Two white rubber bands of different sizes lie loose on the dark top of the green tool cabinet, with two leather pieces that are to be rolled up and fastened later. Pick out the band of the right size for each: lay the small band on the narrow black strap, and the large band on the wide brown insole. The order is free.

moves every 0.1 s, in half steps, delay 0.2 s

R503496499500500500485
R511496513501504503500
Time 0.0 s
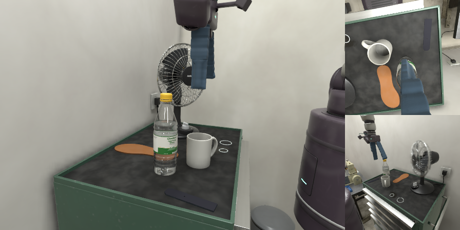C513 R514513379500600500466500406116e564405388

R524492535502510508460
R540488558504518514500
R550484576504524516465
R555482584506526517500
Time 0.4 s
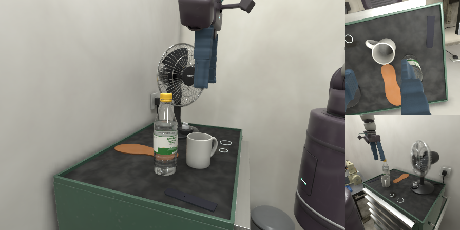C513 R517513383496600501461499408075e568404390

R554482585506526517476
R554482585506528517500
R553482584506528517500
R554482583506526517500
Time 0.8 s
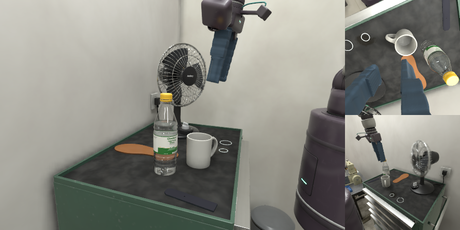C513 R528510401482598506445495417041e588400397

R550484576507524516500
R543486565506520513500
R531490546504516509500
R519492530504510505500
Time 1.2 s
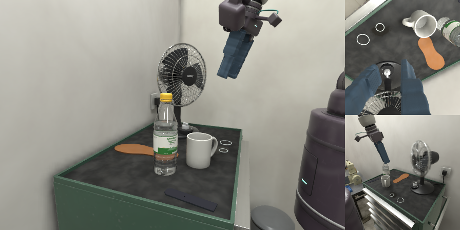C513 R539507419471595514431489429041e607399399

R509494512
hold
hold
hold
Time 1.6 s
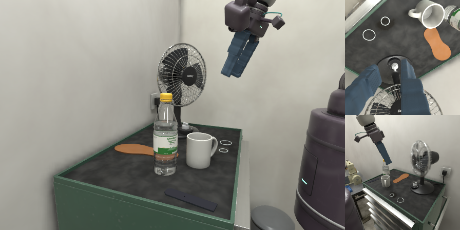C513 R542506424468593517427488432041e613399398

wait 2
R503496499
hold
R501496498
hold
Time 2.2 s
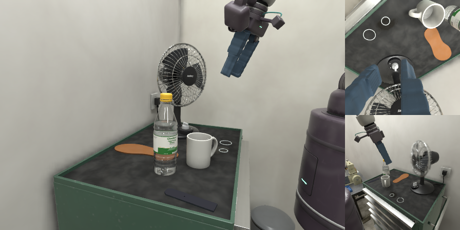C513 R542506424469593518427488432041e613399398

hold
R503500499
R503508499e498510499
R500516500e498520499
R500526500e500530500
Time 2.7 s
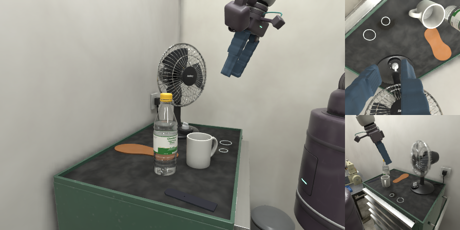C513 R542506424469593518427488432041e613399398

R501534498e500536500
R501544498e497542501
R501548498e495544501
R503542499e497542501
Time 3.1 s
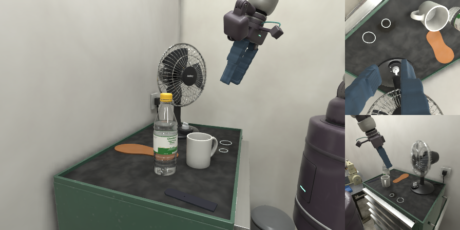C513 R542514424469593518427488432041e613405398

R503536499e500540500
R501536498e500540500
R501538498e498540499
R501536498e500540500
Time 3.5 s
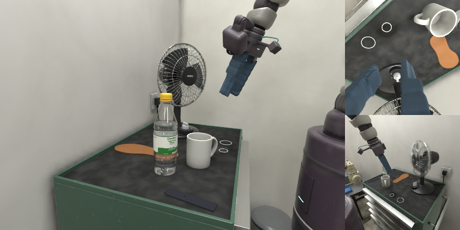C513 R542523424469593518427488432041e612414398

R501536498e500540500
R501538498e500540500
R502536501e500540500
R502536501e500540500
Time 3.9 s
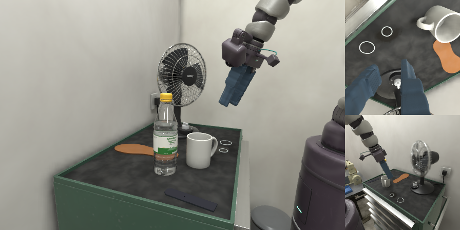C513 R542532424469593518427488432041e612423398

R501538498e500542500
R501538498e500542500
R501540498e500542500
R503540499e499542502
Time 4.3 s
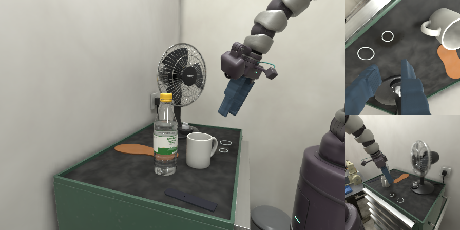C513 R542541424469593518427488432041e612431398

R503538499e499540502
R500534500e500538500
R500536500e498540499
R501538498e500542500
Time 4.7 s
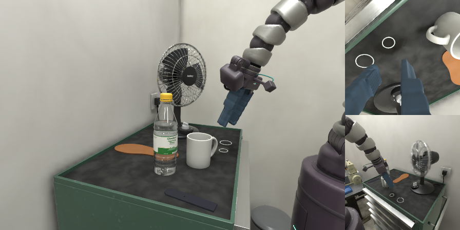C513 R542550424469593517427488432041e612440398

R503540499e500542500
R503536499e500540500
R501536498e500540500
R501532498e503538499
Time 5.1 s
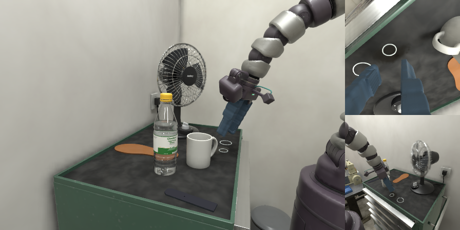C513 R542559424469593518427488432041e612449398

R500524500e504534500
R500514500e504524500
hold
hold
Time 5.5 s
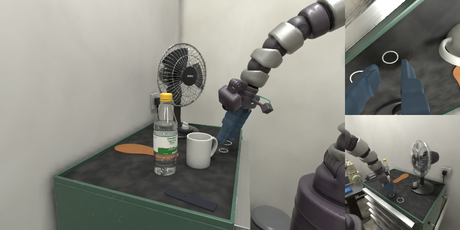C513 R542565424469593517427488432041e613457398

R503498499
hold
hold
R501510498489502491500
R499520497478502482500
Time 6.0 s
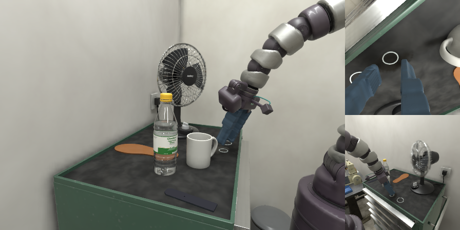C513 R542566424469593518427488432041e613459398

R497526501471500478500
R501526498471500478500
R503522499476500481500
R502518497483500485500
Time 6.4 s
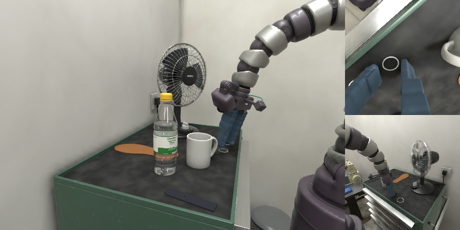C513 R542569424479598504426487434041e606460410

R502522497489500491500
R502522497497500498496
R508516502498500503500
R514516508493500508490
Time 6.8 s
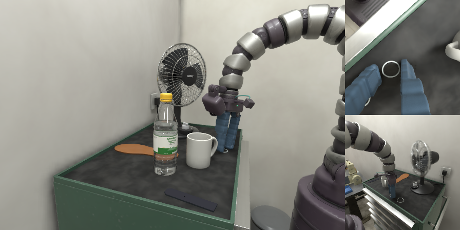C513 R542574424490599490424486436040e598464422

R512514507488500512500
R510512506487500513491
R509512505487500513500
R508510502487500513490
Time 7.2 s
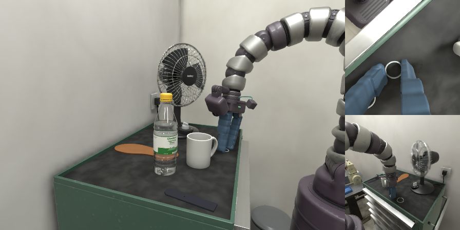C513 R544575426486598488425481437028e603466425

R504508500492500509500
R501504498
R501494498
R501484498
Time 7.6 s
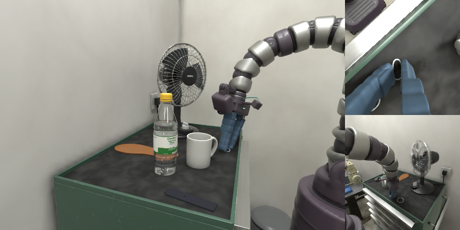C513 R546575427477595480427469439015e613470432

R501468498
R501458498
R502460497
R501466498
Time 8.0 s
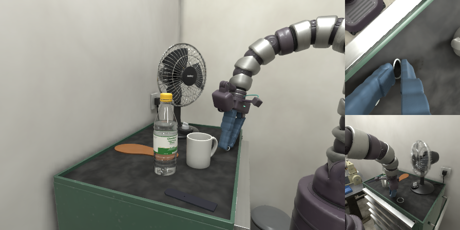C513 R546571427477595480427470439015e614469431

R500478500
R501490498
hold
R501498498
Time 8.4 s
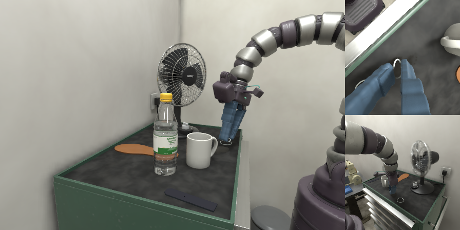C513 R546565427477595480427470439015e616466429

R502494497
R500472488500502500500
R498446476499506502500
R495426458499508502500
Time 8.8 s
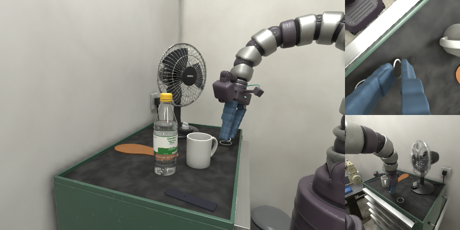C513 R546563427477595480427470439015e616466429

R491416444499510502500
R483422427499512502500
R475434416496514502500
R464452407495514504500
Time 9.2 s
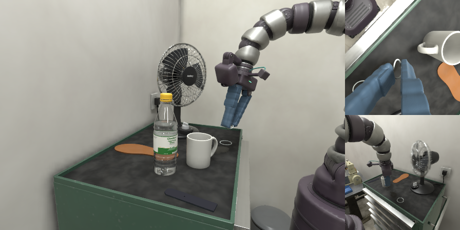C513 R545550419475595481424469443015e619459421

R457472403495514504500
R452492400496514502500
R452506400498514503500
R447520404497514505500
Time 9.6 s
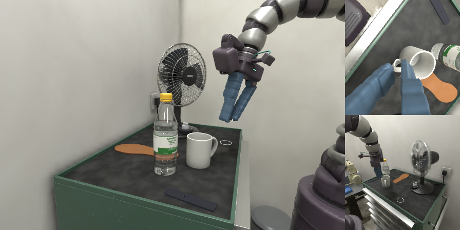C513 R537539397471594484418467453015e616452406

R444530409494512506500
R445540416494512506500
R445546419497512505500
R443554423497512505500
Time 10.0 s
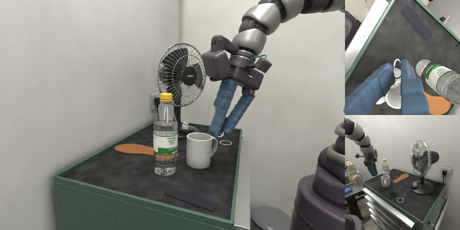C513 R525545377469594485414465462015e606451391

R444560430497512505500
R445560440497512505500
R452554448497510505500
R461546461497506505500
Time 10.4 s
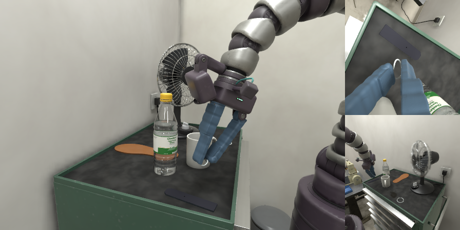C513 R513557361466593488411464470015e592455377

R472534472497504505500
R487518487
hold
hold
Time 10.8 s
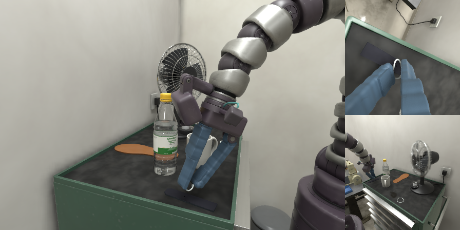C513 R505567353464593488411463475015e582461369

hold
hold
hold
hold
hold
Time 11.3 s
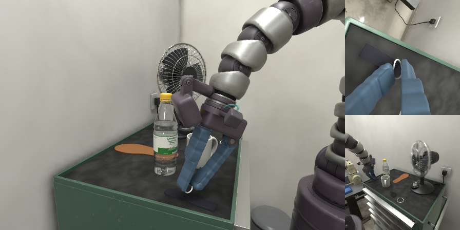C513 R505567353463592488411462475015e582461369

hold
R503514502502500492500
R503530502505500484500
R503528499
R503516499502500497506
R502508501501500494500
R497500501503500488512
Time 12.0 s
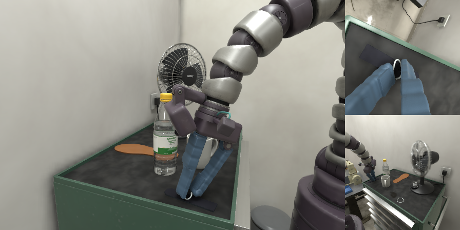C513 R505572353470595490409469474015e576463367

R496498500505500484500
R498496499505500484520
R497496498505500484500
R496498500505500484500
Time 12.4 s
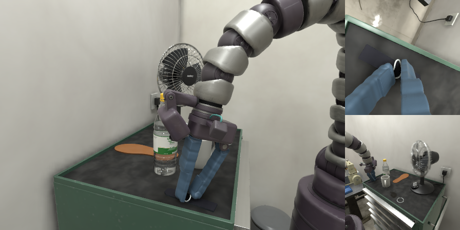C513 R504573353478597493406477474015e570464365

R498500499502500489500
hold
hold
hold
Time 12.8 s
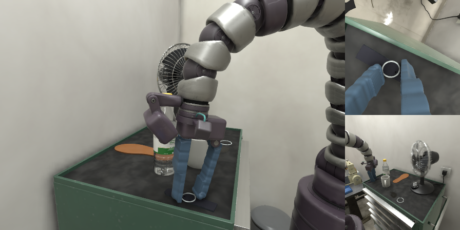C513 R503573353489599496404488473035e563466362

R502478501
R507460504500502500503
R528448516499514502500
R550442529497526505505
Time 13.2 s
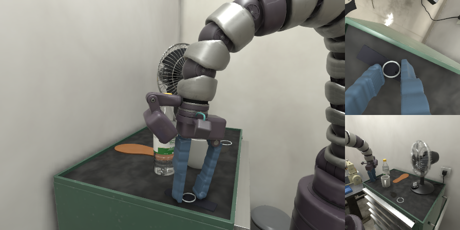C513 R503572353489599495404488473035e563466363

R563438542497534505500
R564440549497538505503
R562448553498538503500e582474502
R558454555498538503503
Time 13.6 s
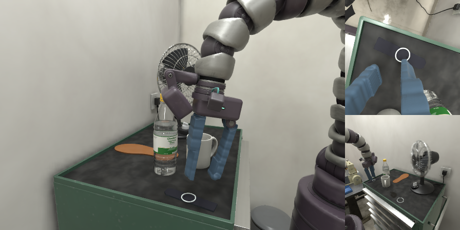C513 R512560358484599496402484490040e577458365

R556462558498538503500
R554466562498538503500
R551472567498540503500
R548476568498540503505
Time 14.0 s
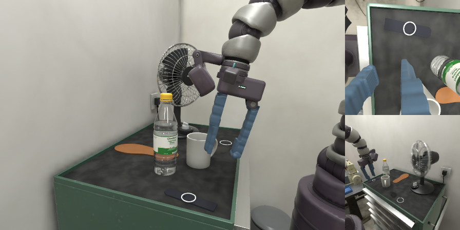C513 R523552368479598497403480515046e595453367

R545484570499538502500
R543486574499540502503
R539492576498540503500
R536496577500540504503
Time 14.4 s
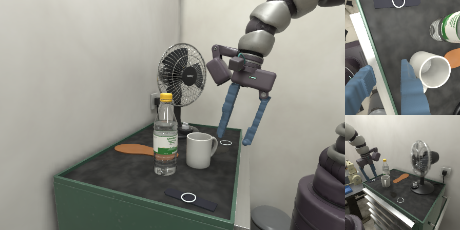C513 R533547382475597501412477542051e607452369

R532500579500538504500
R531504581500538504500
R530508583498540503500
R528512583500540504500
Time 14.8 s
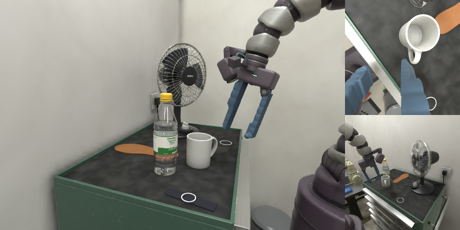C513 R541546401472596506431475568057e613452372

R525516587500540504500
R525518587500540504500
R523520588500540504500
R521524587499540506500
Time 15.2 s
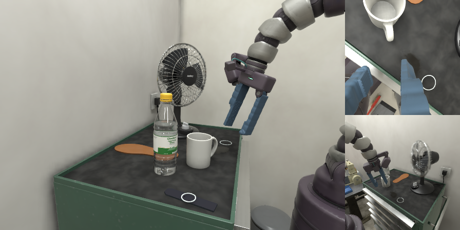C513 R547548418471595512455475586057e613453376

R521532587499540506500
R522534585500538504500
R518534580500536504500
R517534573500534504500
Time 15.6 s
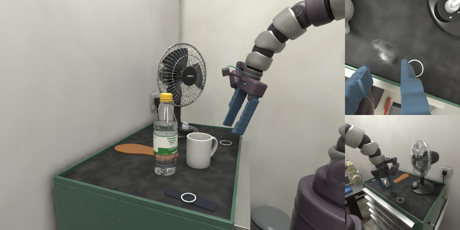C513 R551554437471594517483477596057e608454384

R514530559502528504500
R510520543503520502500
R507510523502510501500
hold
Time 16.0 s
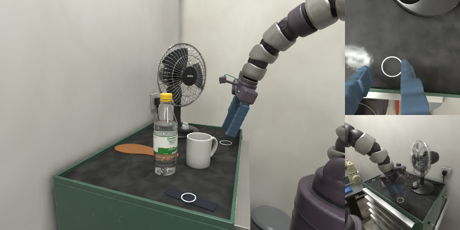C513 R554562453473594522507479597057e602457394

hold
hold
hold
hold
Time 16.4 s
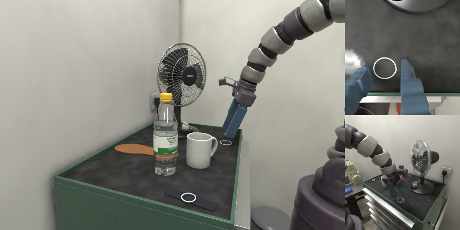C513 R555563456474594524512479597057e601458395

R499496497
hold
hold
hold
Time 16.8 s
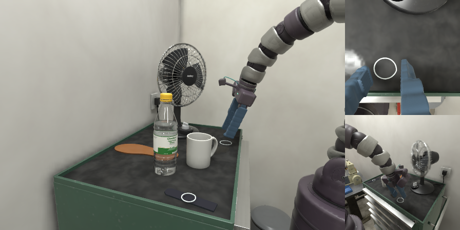C513 R555563456474593524512478597057e601458395

R501512498494500490500
R499526497489498480500
R497534498486498473500
R499534497486498473500
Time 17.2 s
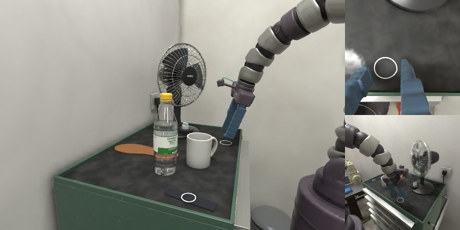C513 R555565456479595522510480597057e599458396

R500530496486498476500
R502524497490498482500
R503524499494498490500
R504524498499500497492
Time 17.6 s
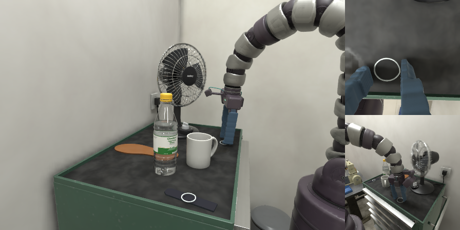C513 R554572455498599512506488599057e582462402

R503518483504500500500
R503516472509500501481
R503514472517500498500
R504514474523500497484
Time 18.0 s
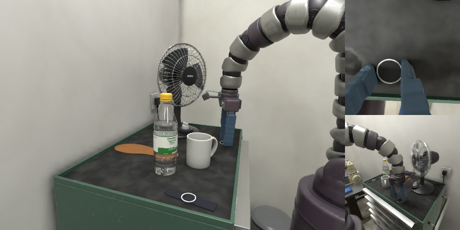C513 R554575452500600510505490599045e578464404

R503514476527500497500
R503514483527500497482
R503512490517500498500
R504508498505500499480
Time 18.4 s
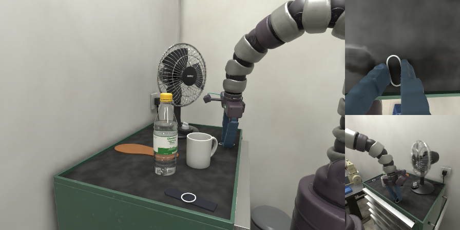C513 R554575446501597525505475597022e578466388

R505504499
R505496499497500501500
R504480498
R503462499
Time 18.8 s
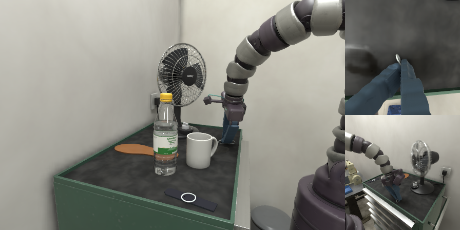C513 R554574446501595530505469595000e578469379

R503452499
R502452501
R502470501
R502488501
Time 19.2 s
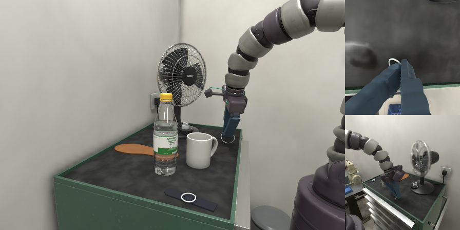C513 R554567446501595530505470595000e580466379

hold
hold
hold
hold
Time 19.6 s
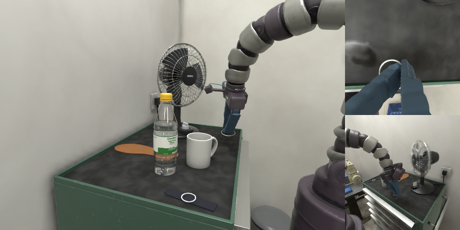C513 R554565446501595530505470595000e581465378

hold
hold
R503498499
hold
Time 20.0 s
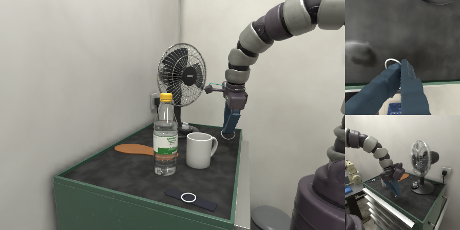C513 R554565446501595530505470595000e581465378

R490492494500494500500
R469482486502486501500
R444474477503476502500
R425470465502468504500
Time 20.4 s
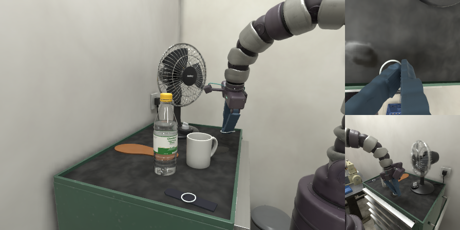C513 R552564445500595530502470595000e581465378

R412468460502462504500
R408470460502460504500
R408474460502460504500
R405474460502462504500
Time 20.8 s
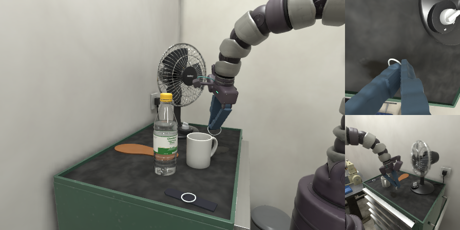C513 R535557438491594532479467592000e580463374

R404478462501462505500
R402478466501460505500
R402482470501460505500
R403488476501460505500
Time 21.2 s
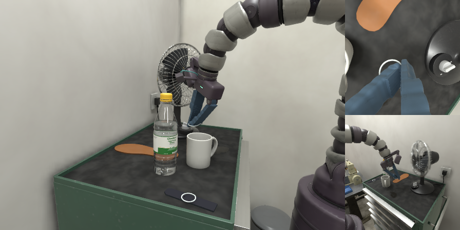C513 R517553430483594531458465583000e575462374

R402490477503460506500
R406500482503460506500
R408508487503460506500
R417520495501460505500
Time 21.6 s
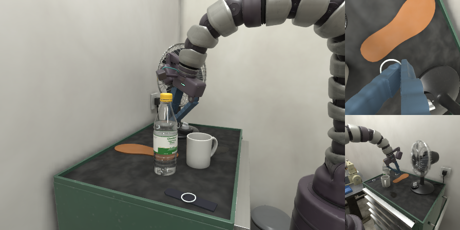C513 R493550424472593525434462564000e567462379

R424532499500460507500
R435542504502464508500
R453548505503470506500
R471542506502476504500
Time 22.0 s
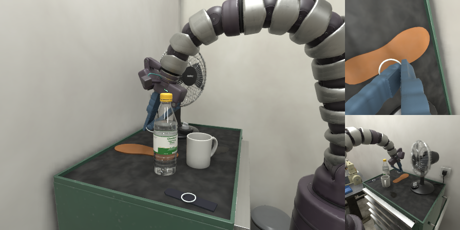C513 R475556423463591517419460542000e557465388

R484530507502484504500
R496514502
R500500500
hold
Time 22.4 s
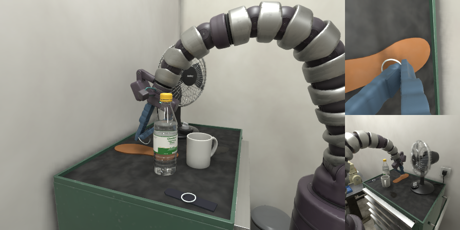C513 R469565424460591513414458529000e551470395

hold
hold
hold
hold
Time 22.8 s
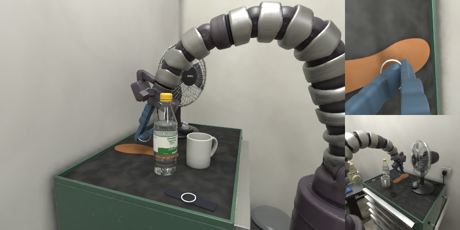C513 R468565424459590513414457529000e551471395

hold
hold
hold
hold
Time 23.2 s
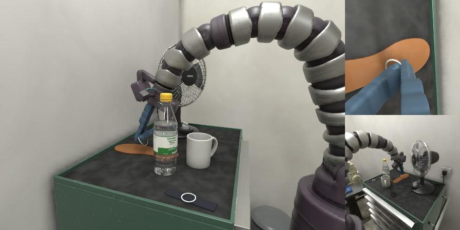C513 R468565424459590513414457529000e551471395

hold
hold
hold
hold
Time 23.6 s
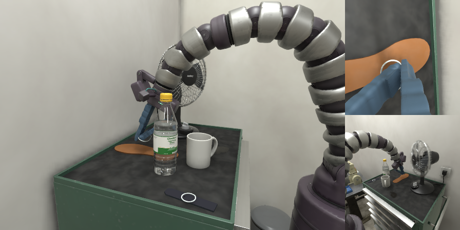C513 R468565424459590513414457529000e551471395

hold
hold
hold
hold
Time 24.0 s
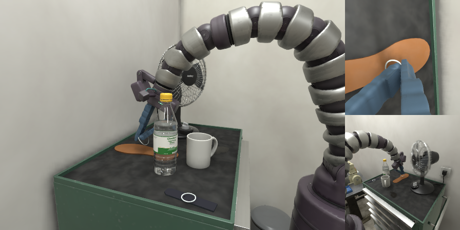C513 R468565424459590513414457529000e551471395

hold
hold
hold
hold
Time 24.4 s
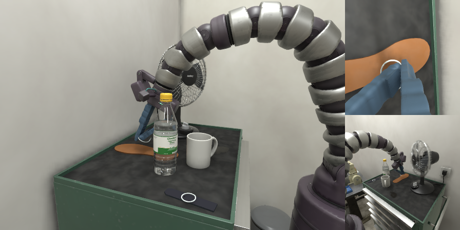C513 R468565424459590513414457529000e551471395

hold
hold
hold
hold
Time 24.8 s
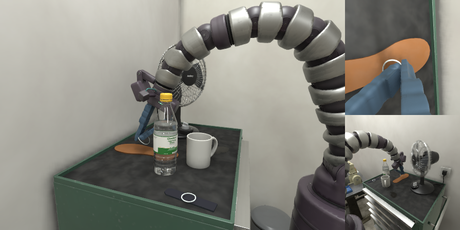C513 R468565424459590513414457529000e551471395

hold
hold
hold
hold
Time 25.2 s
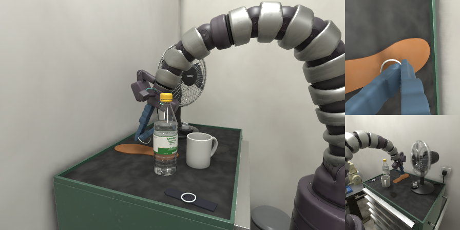C513 R468565424459590513414457529000e551471395

hold
hold
hold
hold
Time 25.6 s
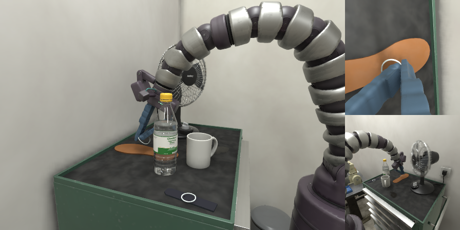C513 R468565424459590513414457529000e551471395

hold
hold
hold
hold
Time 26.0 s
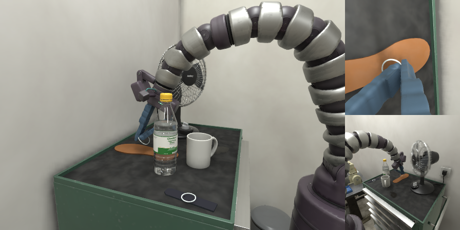C513 R468565424459590513414457529000e551471395

hold
hold
hold
hold
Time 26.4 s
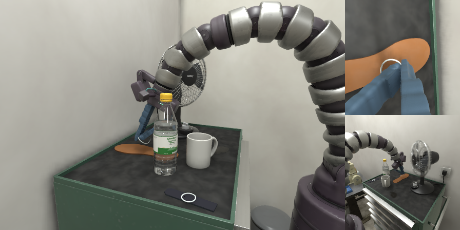C513 R468565424459590513414457529000e551471395

hold
hold
hold
hold
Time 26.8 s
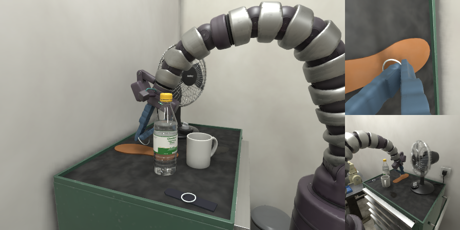C513 R468565424459590513414457529000e551471395

hold
hold
hold
hold
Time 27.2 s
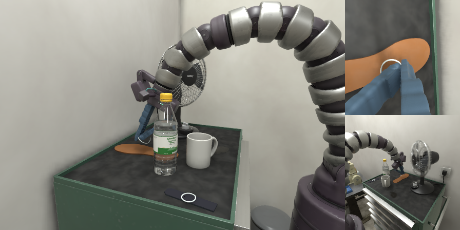C513 R468565424459590513414457529000e551471395

hold
hold
hold
hold
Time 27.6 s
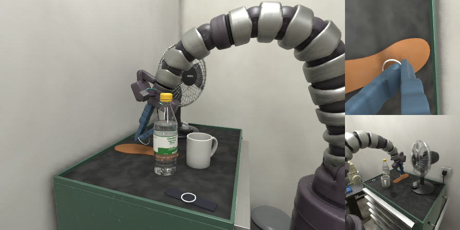C513 R468565424459590513414457529000e551471395

hold
hold
hold
hold
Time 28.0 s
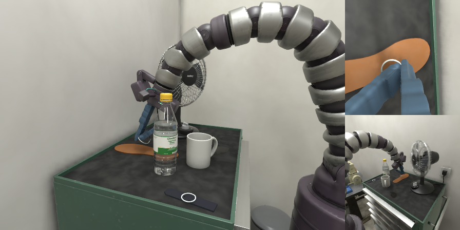C513 R468565424459590513414457529000e551471395

hold
hold
R485510503497500501500
R466524506
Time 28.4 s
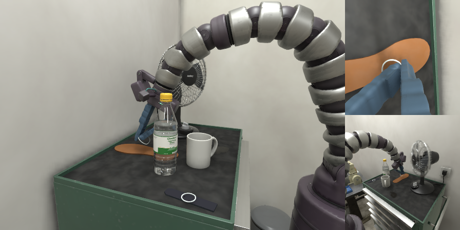C513 R468565424459590513414457529000e551471395

R465528508
R473522507
R485518505
R492512502499500502510
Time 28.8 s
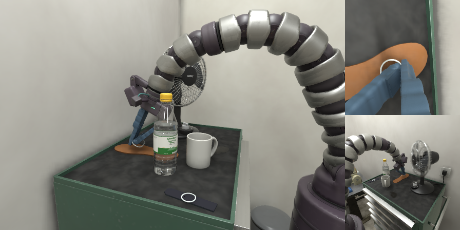C513 R463569425460591512414458529000e546475398

R497504501499500502509
R502498501499500502513
R503490499
R503486499
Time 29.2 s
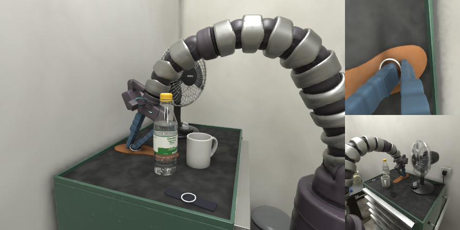C513 R460573426459590512414457530008e543477399

hold
hold
hold
hold
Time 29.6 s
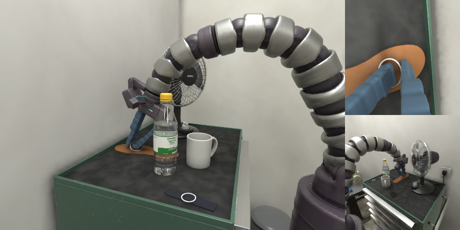C513 R460571426459590511415457530013e544477400

hold
R503478499
R503458499502498501529
R514440496
R526426495500500500540
R539416493500500500536
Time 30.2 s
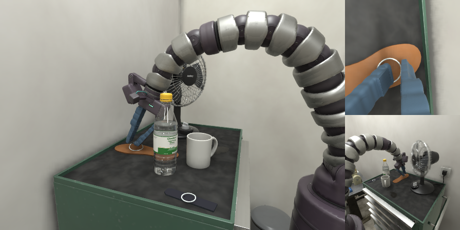C513 R460567425458590512415457529018e545475399

R542418492
R535432492
R524450495
R512474500
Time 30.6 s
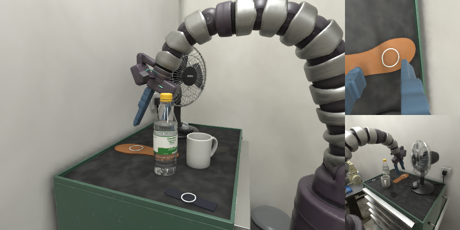C513 R468549424457590512415456528070e554465396

R504490500
hold
hold
hold
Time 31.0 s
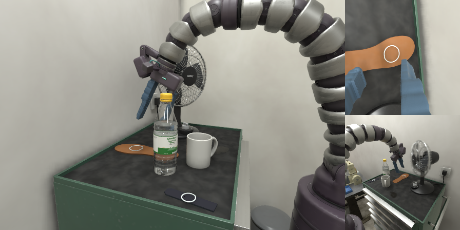C513 R471545424458590512415456528070e558462396

hold
hold
hold
hold
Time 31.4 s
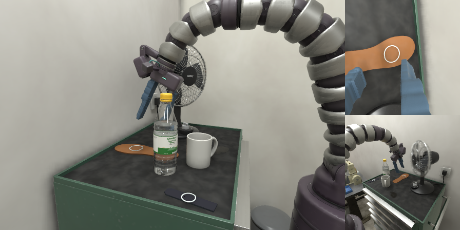C513 R471545424458590512415456529070e558462396

hold
hold
hold
hold
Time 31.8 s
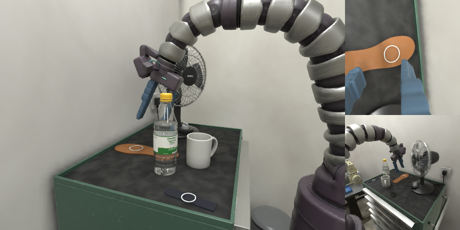C513 R471545424458590512415457529070e558462396

done
